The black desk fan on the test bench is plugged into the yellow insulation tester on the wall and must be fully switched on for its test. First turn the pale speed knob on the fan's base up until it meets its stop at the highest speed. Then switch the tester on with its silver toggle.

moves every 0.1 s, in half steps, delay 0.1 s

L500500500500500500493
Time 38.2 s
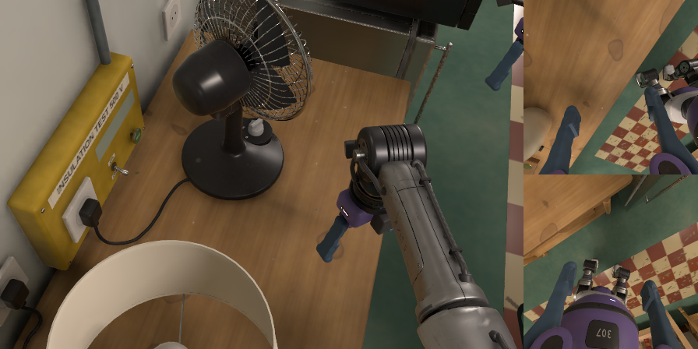C555 R627674432500600500588500547100e704625452 L547686352500600500588500547100e562626274

L495506516504496504500
L487518543509488511486
L482526563513482519500
L481526570516478521493
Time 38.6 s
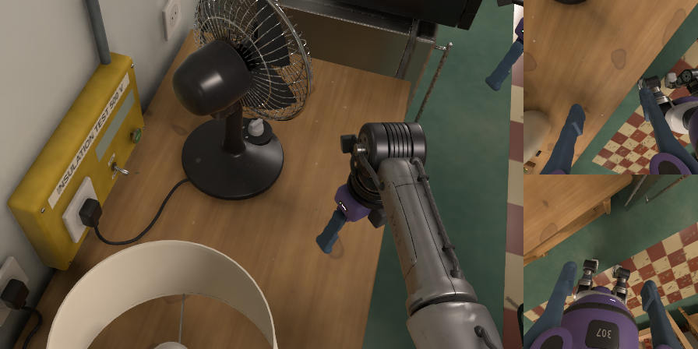C555 R627674432500600500588500547100e704625452 L545689359494600504585503553086e560629276

L481524570518478523500
L481526570520480523493
L479526570520480523500
L479524570518478523493
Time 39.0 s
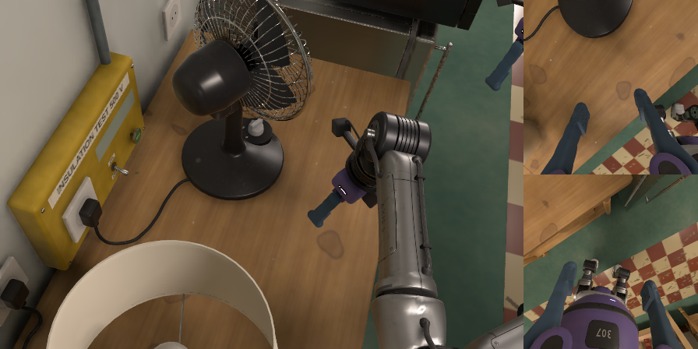C555 R627674432500600500588500547100e704625452 L541694374476596515574508567072e552647285

L479522570518478525500
L479520570518478525493
L479520570516478525500
L479520572514478525493
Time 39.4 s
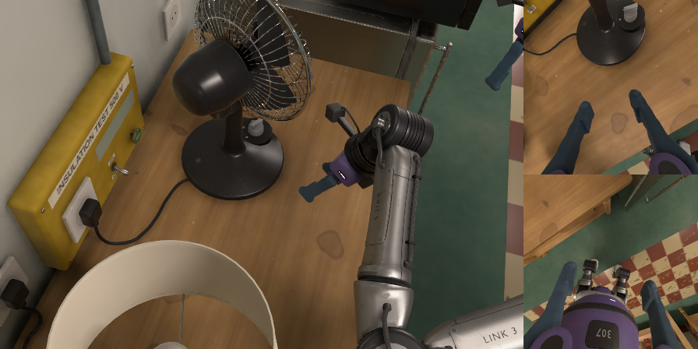C555 R627674432500600500588500547100e704625452 L535700391455587521558511581058e550676303

L479520572514478525500
L477518570512476525500
L477516568512476525500
L479514568512476525500
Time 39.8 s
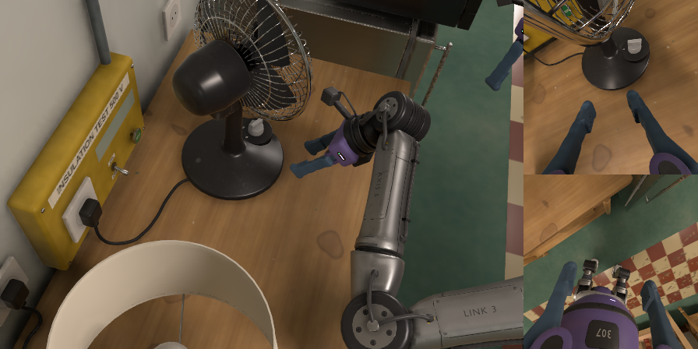C555 R627674432500600500588500547100e704625452 L531704405438576519542512590051e552685317

L478514564510476525500
L478512562510474525500e521518575
L478510558510474525500e521512573
L480508554510476523500e525510568
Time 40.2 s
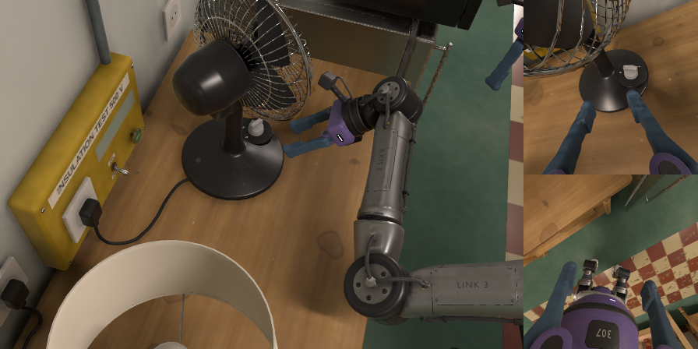C555 R627674432500600500588500547100e704625452 L525707420421561509519510598051e558692338

L479508550512476523500e529510566
L481506547512476523500e529504566
L483506541510478523500
L486502533510482521500
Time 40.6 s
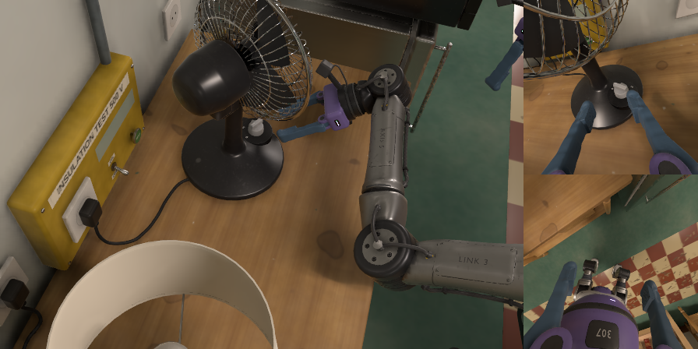C555 R627674432500600500588500547100e704625452 L522708429412548499501504600051e562693349

L491500521507488514500
L495500508
hold
hold
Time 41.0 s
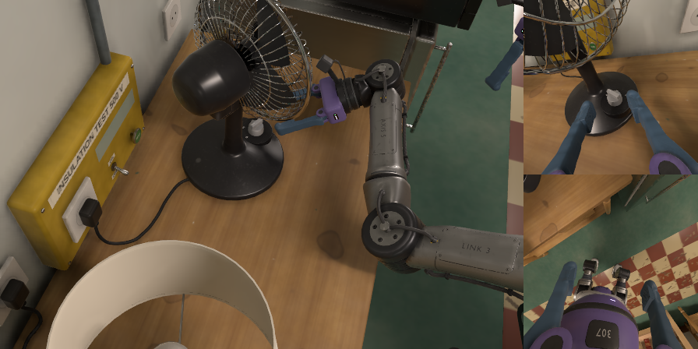C555 R627674432500600500588500547100e704625452 L520709433409541494493500600051e566693357

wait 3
L498502500
hold
hold
L498502500
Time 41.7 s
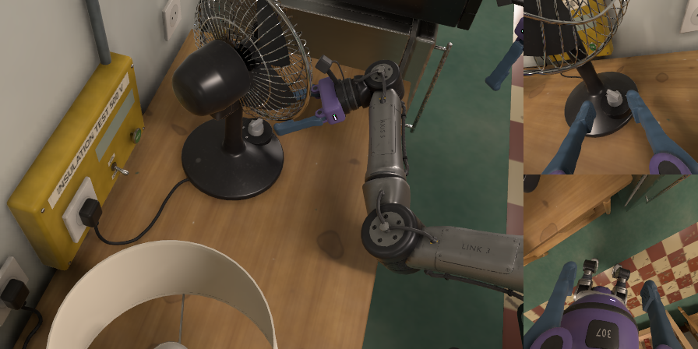C555 R627674432500600500588500547100e704625452 L520709433409541494494500600051e566693357

L486508501
L472518502
L460524501
L458524501
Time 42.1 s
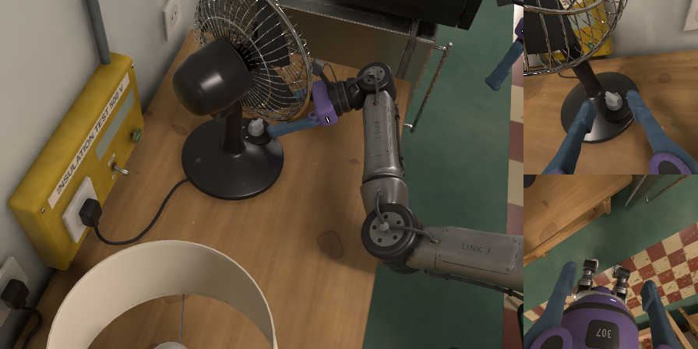C555 R627674432500600500588500547100e704625452 L516712433409541494494500600051e566693357

L462520499
L470516500
L484510499
hold
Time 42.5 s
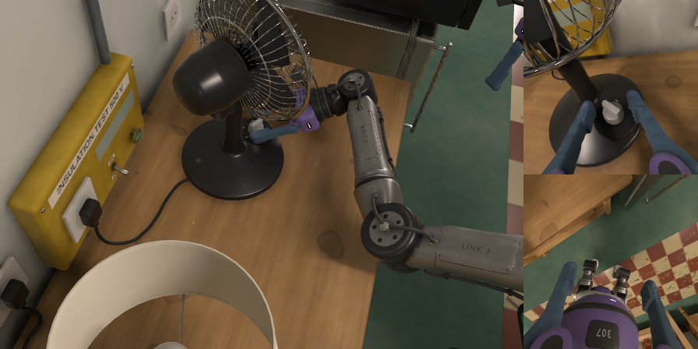C555 R627674432500600500588500547100e704625452 L508716433409541494493500600051e566693357

hold
L500500500500500500474
hold
hold
hold
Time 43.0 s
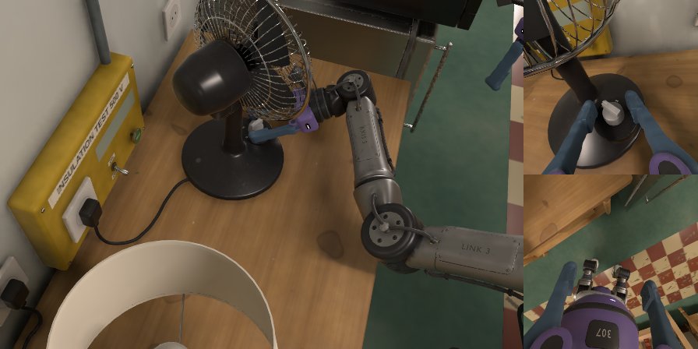C555 R627674432500600500588500547100e704625452 L508716433409541494493500600037e566693357

L500500500500502500500
L500500500500514500500
L500500502500526500496
L500500502500532500500
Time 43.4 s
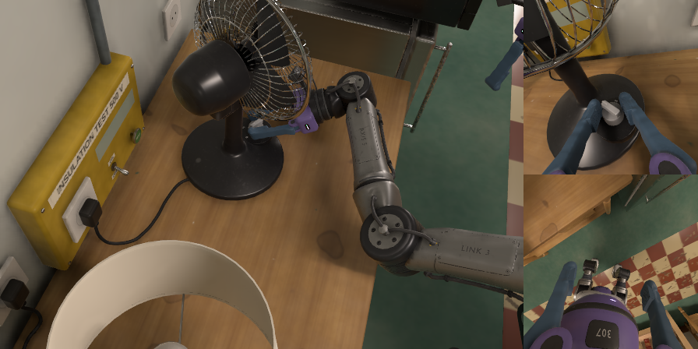C555 R627674432500600500588500548100e704625452 L508716433409541498498500600029e565693354

L500500502500536500500e470494440
L500500502500536500500
L500500502500536500500
L500500502500538500500
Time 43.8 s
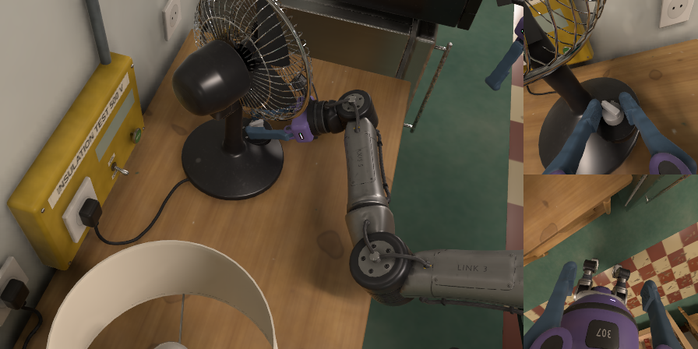C555 R627674432500600500588500547100e704625452 L508716434412541525528500596029e558692338

L500500502500538500500
L502500500500536500500
L502500500500536500500
L502500500500538500500
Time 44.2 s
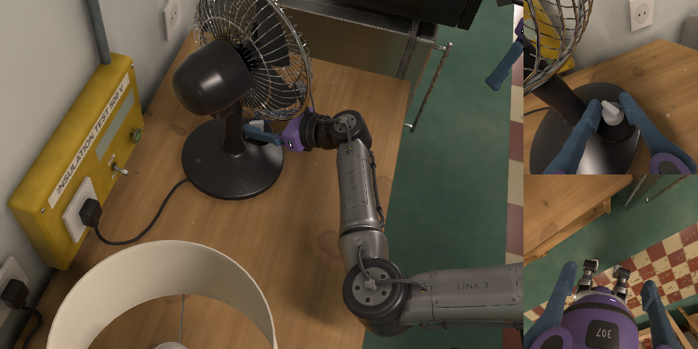C555 R627674432500600500588500547100e704625452 L508716435423541549554500584029e554689326

L500500500500536500500e481466455
L500500500500536500500
L500500500500536500500
L500500498500532500500
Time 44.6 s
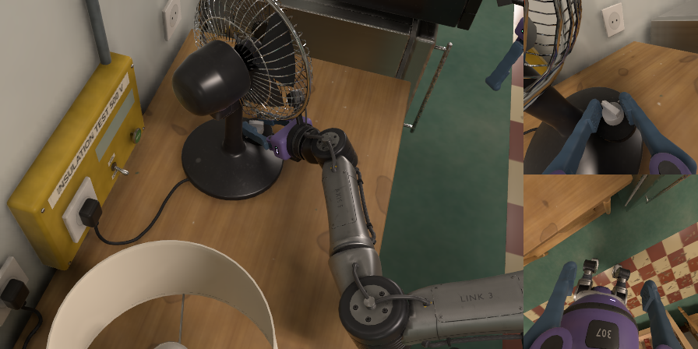C555 R627674432500600500588500547100e704625452 L509716435438541567573500568029e551683319

L500500498500526500515
L500500498500514500500
hold
hold
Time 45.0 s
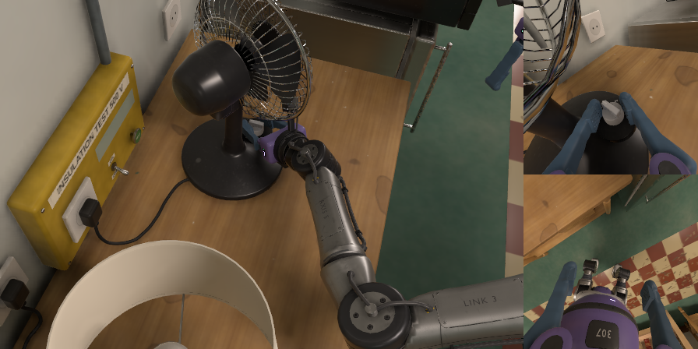C555 R627674432500600500588500547100e704625452 L509716435452541578585500552035e549679315

L498500500500498500500
L498500500500488500500
L498500498500474500500
L500500498500466500500
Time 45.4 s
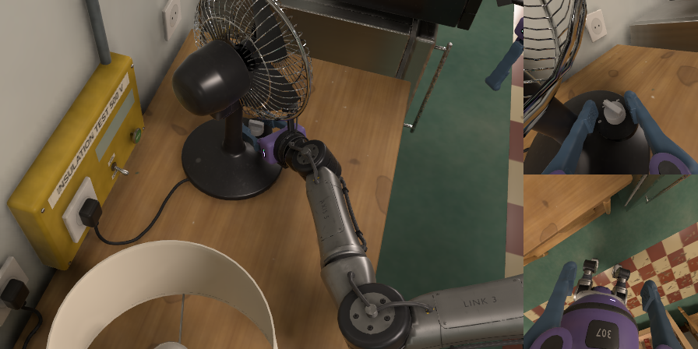C555 R627674432500600500588500547100e704625452 L509716435449541576583500556044e550680315

L498500500500464500500
L498500498500462500500
L498500498500462500500
L498500498500462500500e516522549
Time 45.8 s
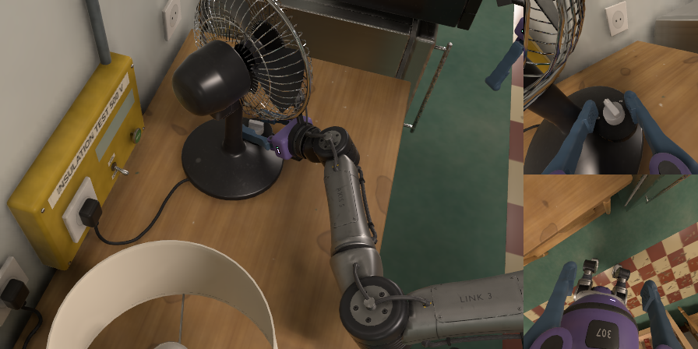C555 R627674432500600500588500547100e704625452 L508716435431541560565500576044e553687322

L498500498500462502500
L500500498500462502500
L500500498500462500500
L500500498500462500500
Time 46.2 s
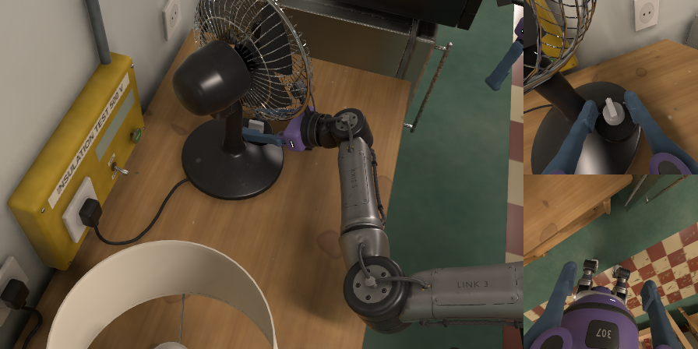C555 R627674432500600500588500547100e704625452 L508716434417540538541500591044e556692333

L500498498500462500500
L500500496498462500500
L500500496498464500500e525496562
L500500498500468500500
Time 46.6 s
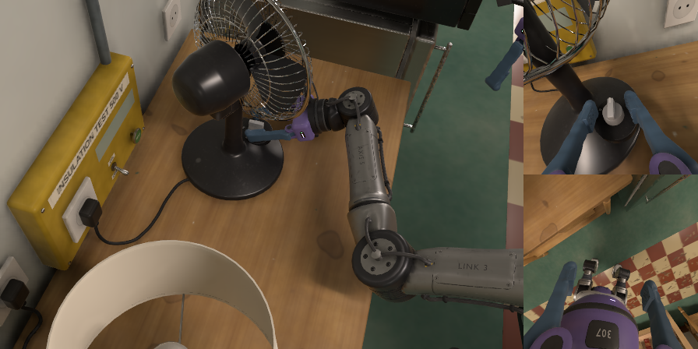C555 R627674432500600500588500547100e704625452 L508716434410541512513500599044e562694347

L500498498500474500500
L500500500500484500500
L500500500
hold
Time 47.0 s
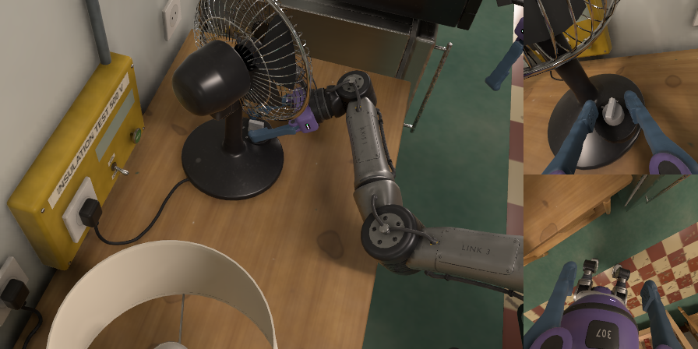C555 R627674432500600500588500547100e704625452 L508716433409541494493500600044e566693357

hold
hold
hold
hold
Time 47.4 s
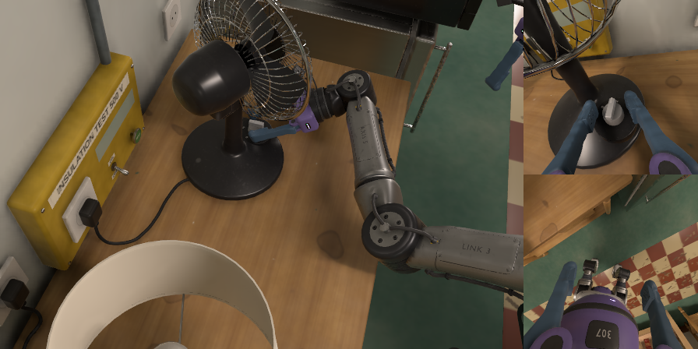C555 R627674432500600500588500547100e704625452 L508716433409541494494500600044e566693357

L500500500500500500481
hold
hold
hold
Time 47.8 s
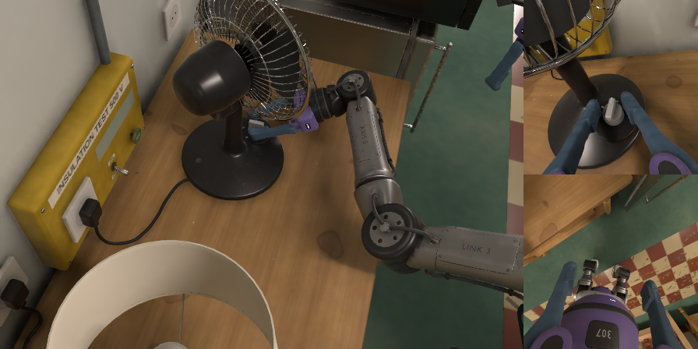C555 R627674432500600500588500547100e704625452 L508716433409541494494500600029e566693357

L500500500500502500500
L500500500500514500500
L500500502500524500500
L500500502500530500500
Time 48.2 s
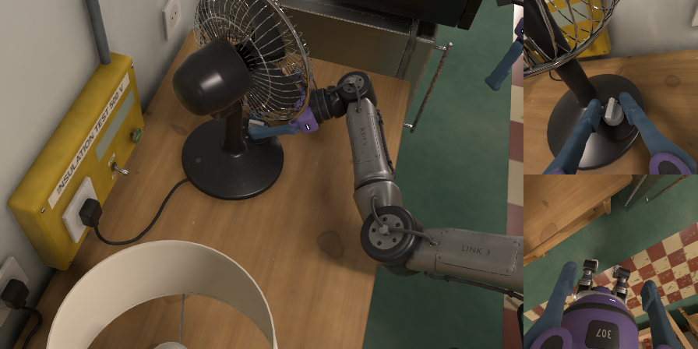C555 R627674432500600500588500548100e704625452 L508716433409541498498500600029e565693354

L500500502500534500500
L500500502500534500500
L500500502500534500500e474490444
L500502502500534500500
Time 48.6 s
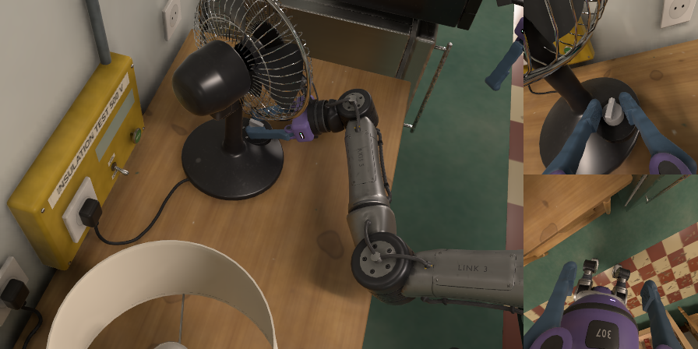C555 R627674432500600500588500547100e704625452 L508716434411541521523500597029e560694342

L500502502500534500500
L500502500500534500500
L500502500500534500500
L500502500500534500500
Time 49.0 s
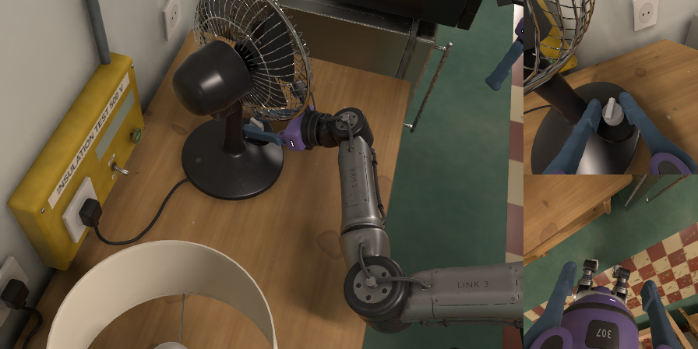C555 R627674432500600500588500547100e704625452 L508716435420541544548500588029e556691330

L500502500500534500500
L500502500500534500500
L500502500500534500500
L500502500500534500500
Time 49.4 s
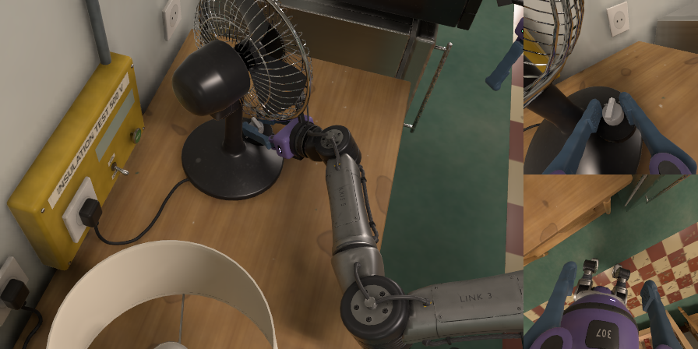C555 R627674432500600500588500547100e704625452 L509716435434540563569500572029e552686321

L500502500498532500500
L500502498498528500500
L500502498500522500515
L500502496500514500500
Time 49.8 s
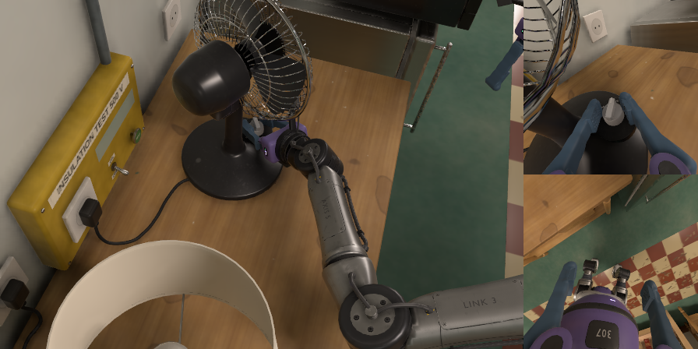C555 R627674432500600500588500547100e704625452 L509716436453540579586500551029e550679315

hold
hold
hold
hold
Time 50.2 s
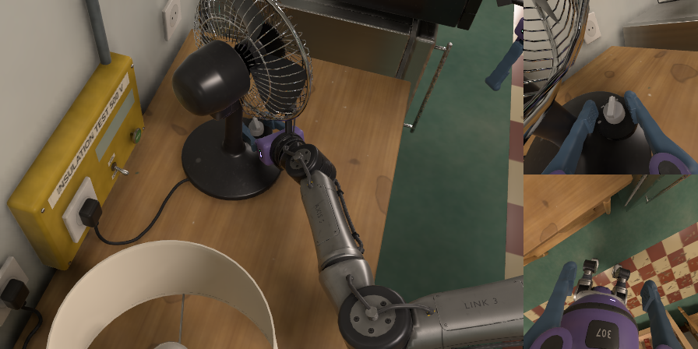C555 R627674432500600500588500547100e704625452 L509716435456540580588500548044e549678314

hold
hold
hold
L500498502
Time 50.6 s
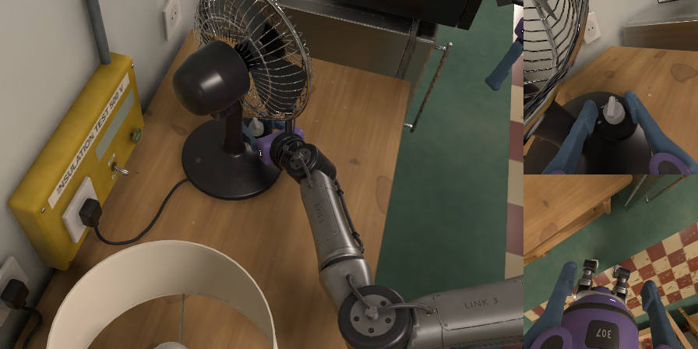C555 R627674432500600500588500547100e704625452 L509716435456540580588500548044e549678314

hold
hold
hold
hold
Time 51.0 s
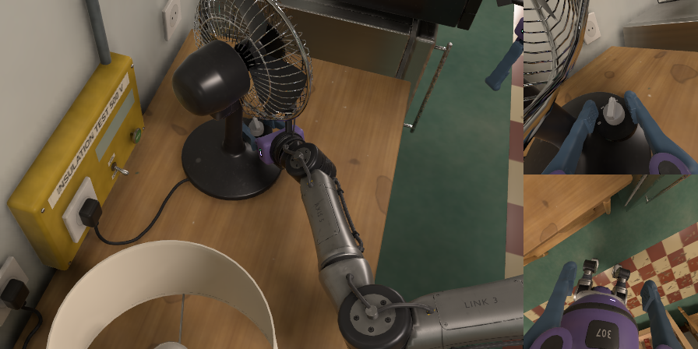C555 R627674432500600500588500547100e704625452 L509716435456541580588500548044e549678314

hold
hold
hold
hold
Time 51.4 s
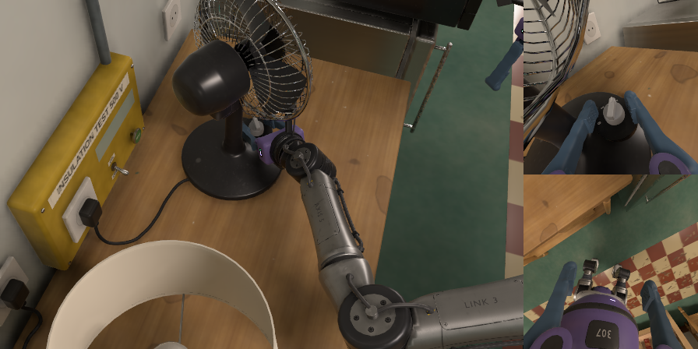C555 R627674432500600500588500547100e704625452 L509716435456540580588500548044e549678314

hold
hold
hold
hold
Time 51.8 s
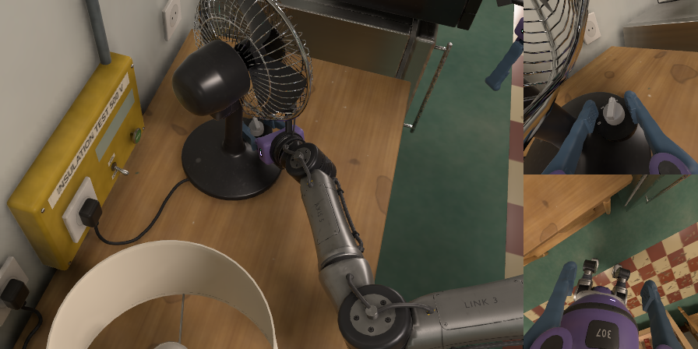C555 R627674432500600500588500547100e704625452 L509716435456540580588500548044e549678314

hold
hold
hold
hold
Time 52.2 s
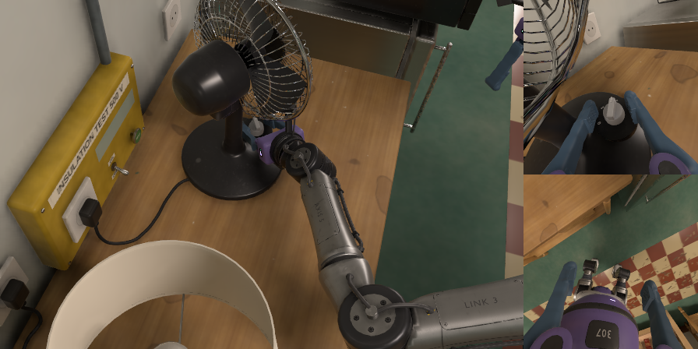C555 R627674432500600500588500547100e704625452 L509716435456540580588500548044e549678314

hold
hold
hold
hold
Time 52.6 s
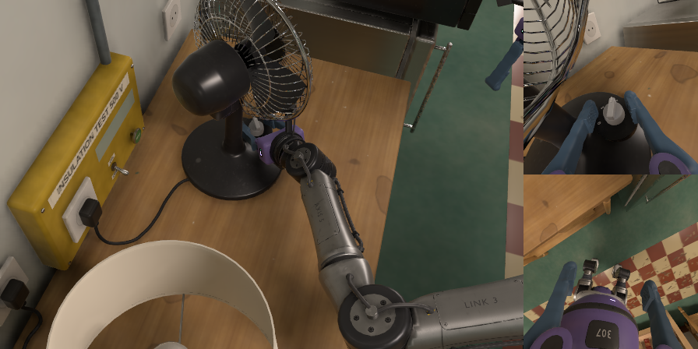C555 R627674432500600500588500547100e704625452 L509716435456540580588500548044e549678314

hold
hold
hold
hold
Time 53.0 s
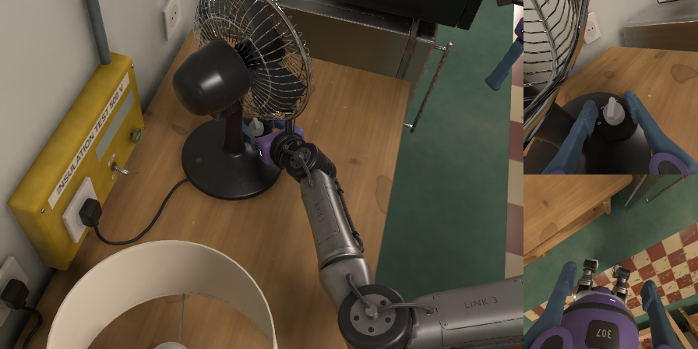C555 R627674432500600500588500547100e704625452 L509716435456540580588500548044e549678314

hold
hold
hold
hold
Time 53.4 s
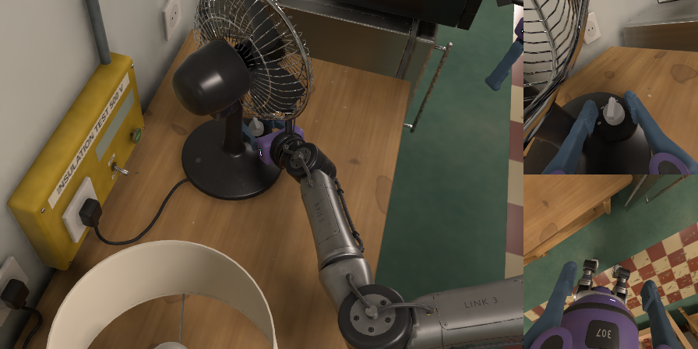C555 R627674432500600500588500547100e704625452 L509716435456540580588500548044e549678314

hold
hold
hold
hold
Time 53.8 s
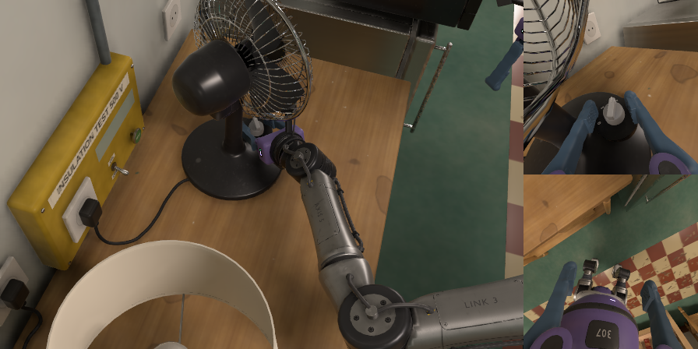C555 R627674432500600500588500547100e704625452 L509716435456540580588500548044e549678314

L516492473496498496500e494476474
L532482444493498492500
L529478424491496489500
L514484415489492487500
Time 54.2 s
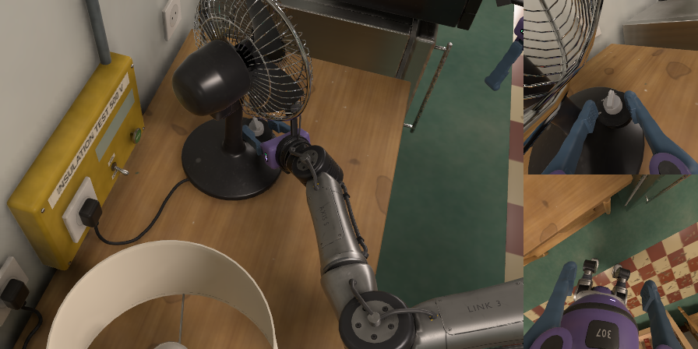C555 R627674432500600500588500547100e704625452 L513713427457545578587498549044e548671304

L482490415489486489500
L450492421491478491500
L427496435494472494500
L416500446496468498500
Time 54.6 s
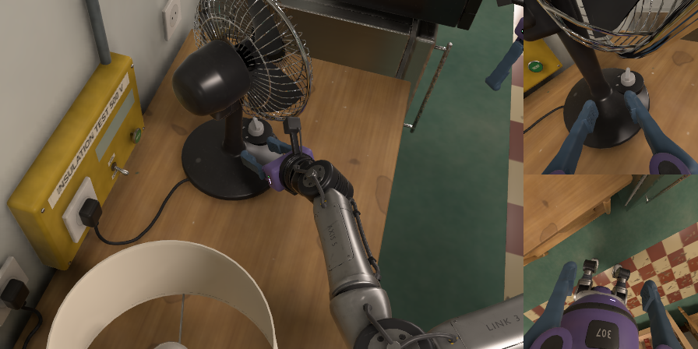C555 R627674432500600500588500547100e704625452 L509711411452553570581496558044e549663296

L411502454496468500500
L407504461498468502500
L406506469498468502500
L406510473496468500500
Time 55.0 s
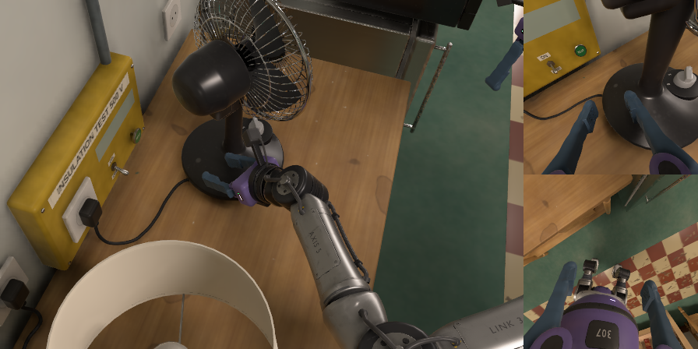C555 R627674432500600500588500547100e704625452 L487711400436554554563497578044e548664297

L404510479496470500500e493522545
L407512483498472502500
L419516488498476502500
L435516495498480500500
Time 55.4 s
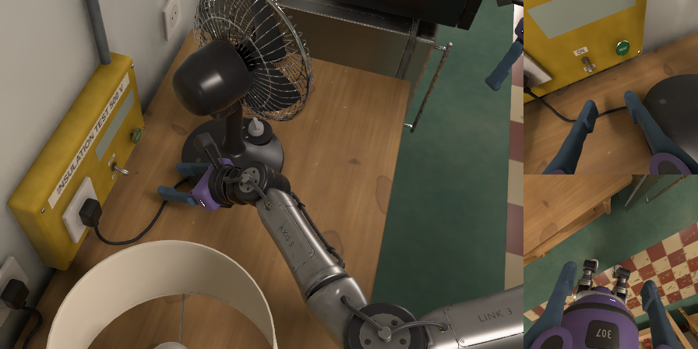C555 R627674432500600500588500547100e704625452 L469713395426555539546499589044e547668305

L464508499498488500500
hold
hold
hold
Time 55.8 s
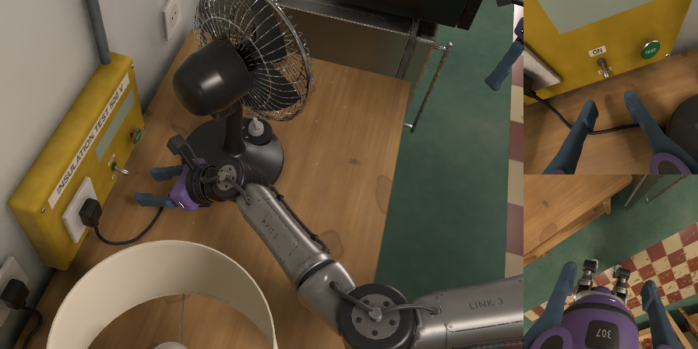C555 R627674432500600500588500547100e704625452 L460716394423556531538500593044e547671312

hold
hold
hold
hold
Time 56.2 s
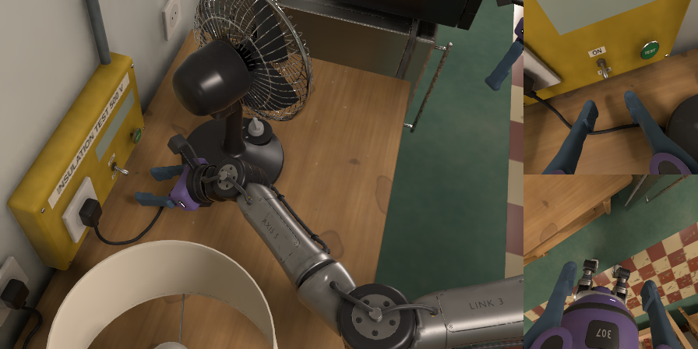C555 R627674432500600500588500547100e704625452 L460716394423556531538500593044e547671312

hold
hold
hold
hold
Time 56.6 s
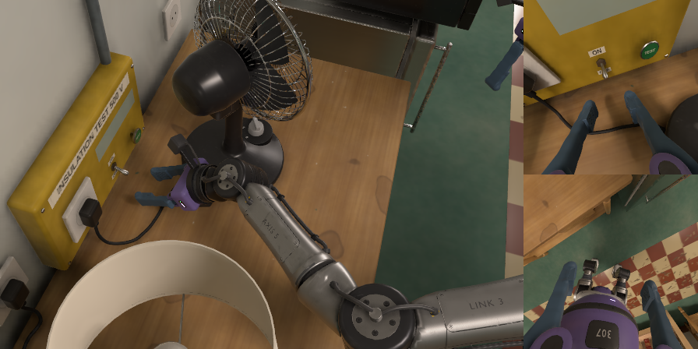C555 R627674432500600500588500547100e704625452 L460716394423556531538500593044e547671312

hold
L484508507500500500460
L471518514500500500460
L465518517500500500460
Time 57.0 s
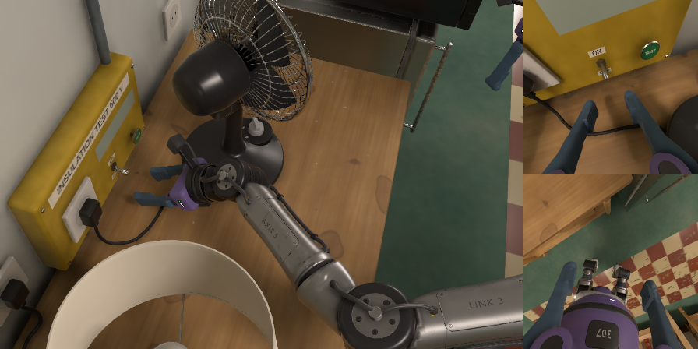C555 R627674432500600500588500547100e704625452 L458717395423556531538500593042e547673316

L465512517500500502466
L471504512
L480500507500500500500
L490486503
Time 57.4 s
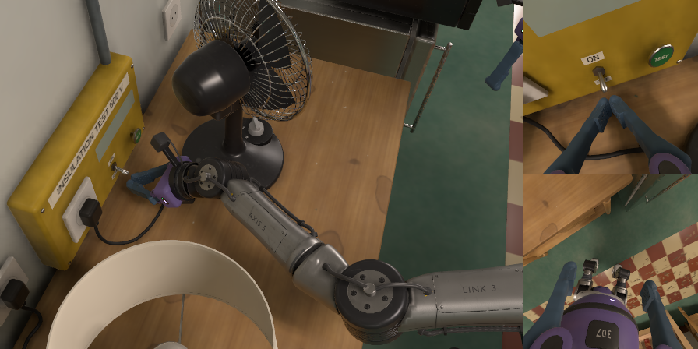C555 R627674432500600500588500547100e704625452 L452719398423555531538500593000e548675323

L496472502
L498466500
L500466500
L496474502
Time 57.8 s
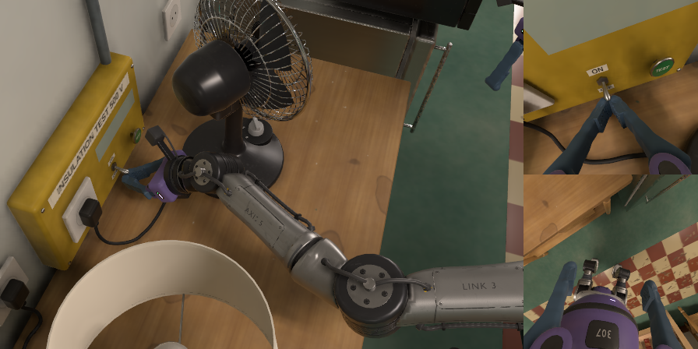C555 R627674432500600500588500547100e704625452 L451714398423556531538500593000e547672323

hold
hold
hold
hold
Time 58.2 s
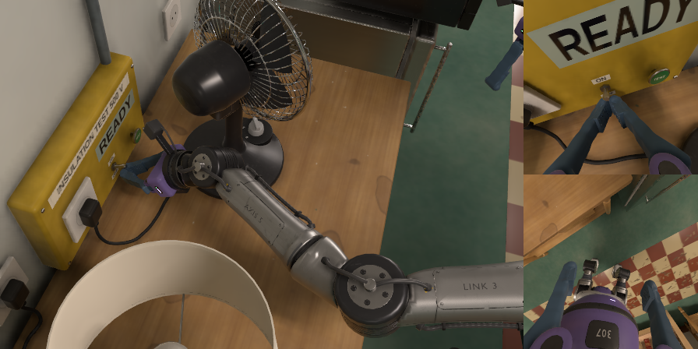C555 R627674432500600500588500547100e704625452 L450712399423556531538500593000e547672323

hold
hold
L519498491500500500515
L543494483500500500540
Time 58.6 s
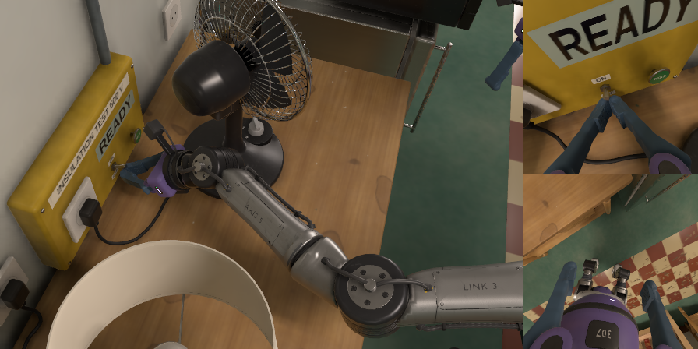C555 R627674432500600500588500548100e704625452 L451712399423556531538500593000e547672321

L560486474500500500540
L570482471500500500540
L562482475500500500540
L547486481500500500536
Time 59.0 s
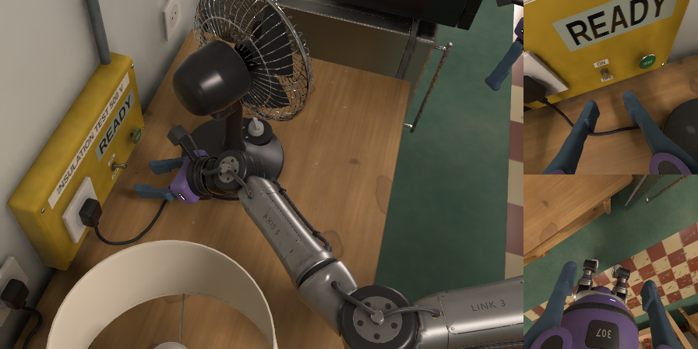C555 R627674432500600500588500547100e704625452 L462710394423555531538500593044e547669309

L525494490
L508498497
hold
hold
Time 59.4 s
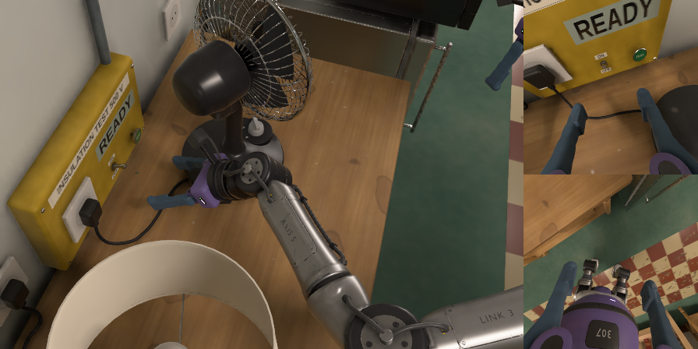C555 R627674432500600500588500547100e704625452 L469708391423555531538500593080e547667303

hold
hold
hold
hold
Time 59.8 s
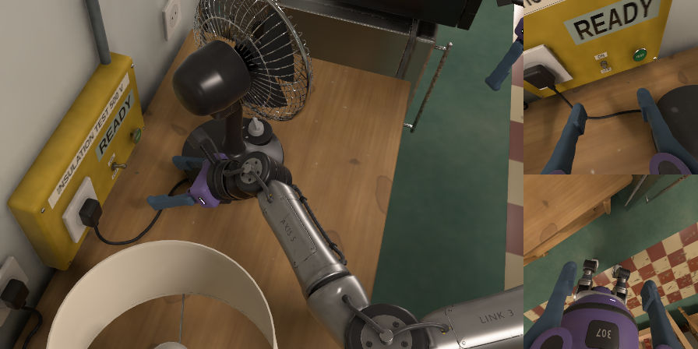C555 R627674432500600500588500547100e704625452 L469708391423555531538500593080e547667303

hold
hold
hold
hold
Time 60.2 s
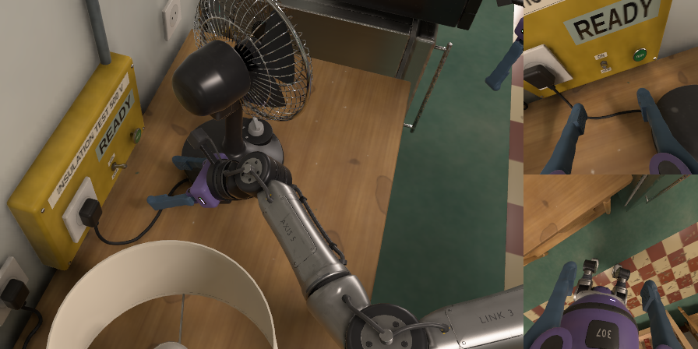C555 R627674432500600500588500547100e704625452 L469708391423555531538500593080e547667303

hold
hold
hold
hold
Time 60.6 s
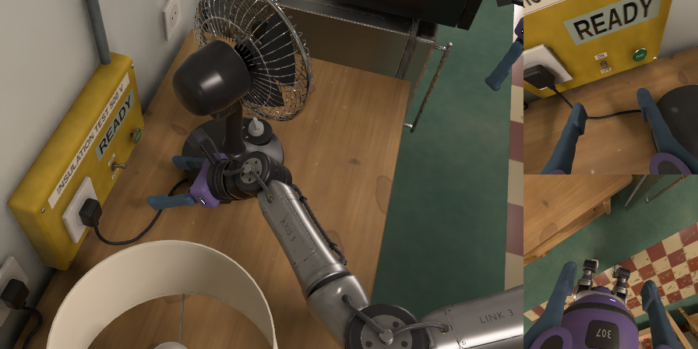C555 R627674432500600500588500547100e704625452 L469708391423555531538500593080e547667303

hold
hold
hold
hold
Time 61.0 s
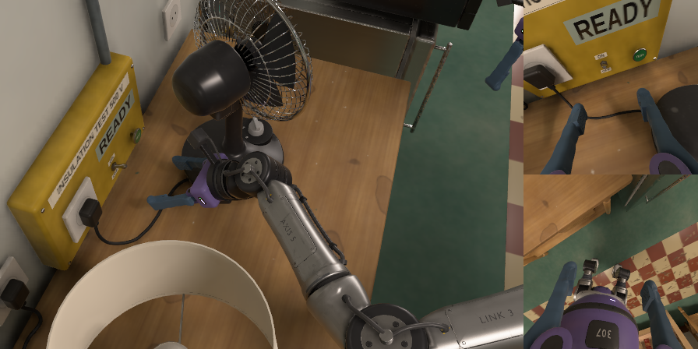C555 R627674432500600500588500547100e704625452 L469708391423555531538500593080e547667303

hold
hold
hold
hold
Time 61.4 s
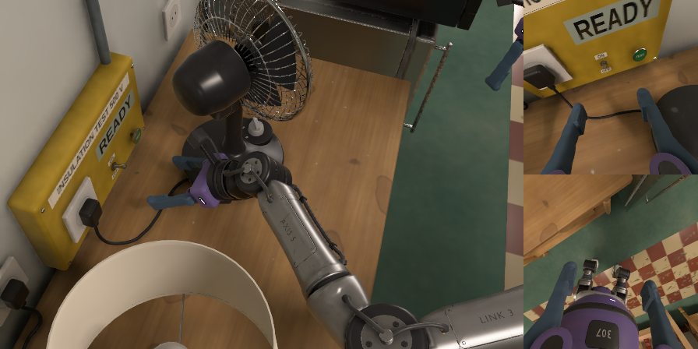C555 R627674432500600500588500547100e704625452 L469708391423555531538500593080e547667303

hold
hold
hold
hold
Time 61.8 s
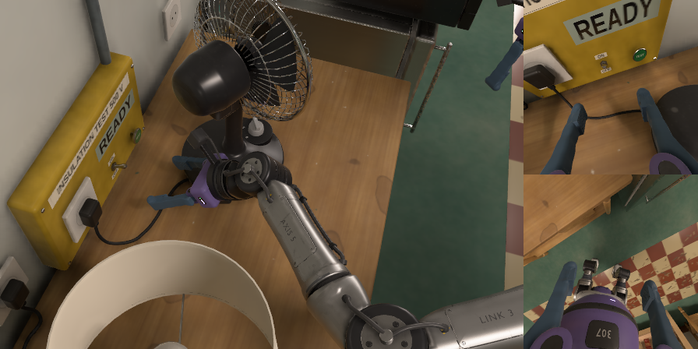C555 R627674432500600500588500547100e704625452 L469708391423555531538500593080e547667303

hold
hold
hold
hold
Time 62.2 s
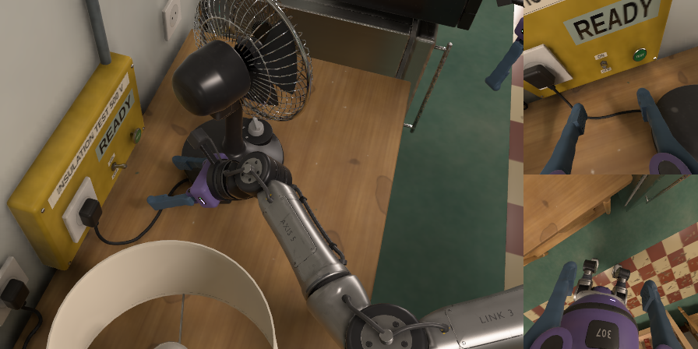C555 R627674432500600500588500547100e704625452 L469708391423555531538500593080e547667303

hold
hold
hold
hold
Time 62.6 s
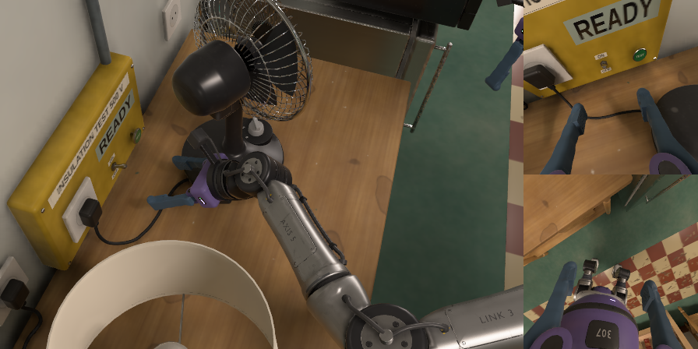C555 R627674432500600500588500547100e704625452 L469708391423555531538500593080e547667303

hold
hold
hold
hold
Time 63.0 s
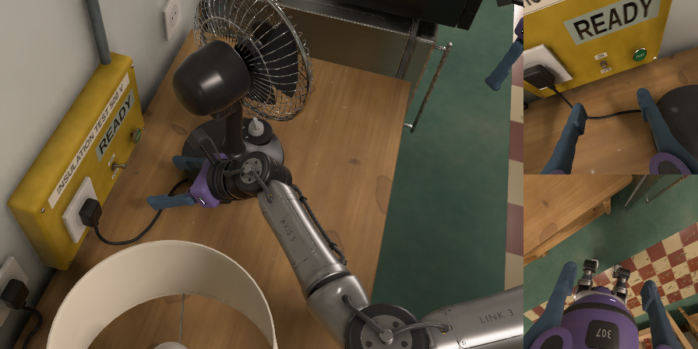C555 R627674432500600500588500547100e704625452 L469708391423555531538500593080e547667303

hold
hold
hold
hold
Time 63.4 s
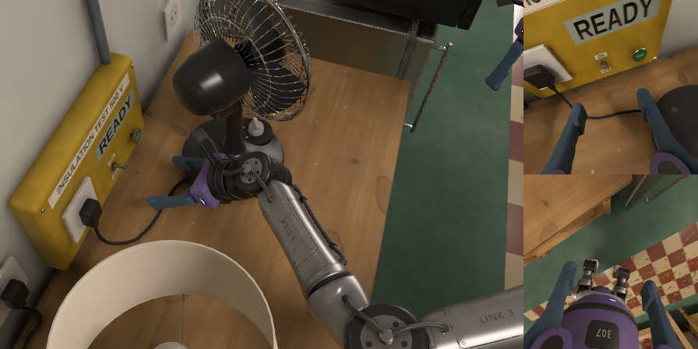C555 R627674432500600500588500547100e704625452 L469708391423555531538500593080e547667303

done
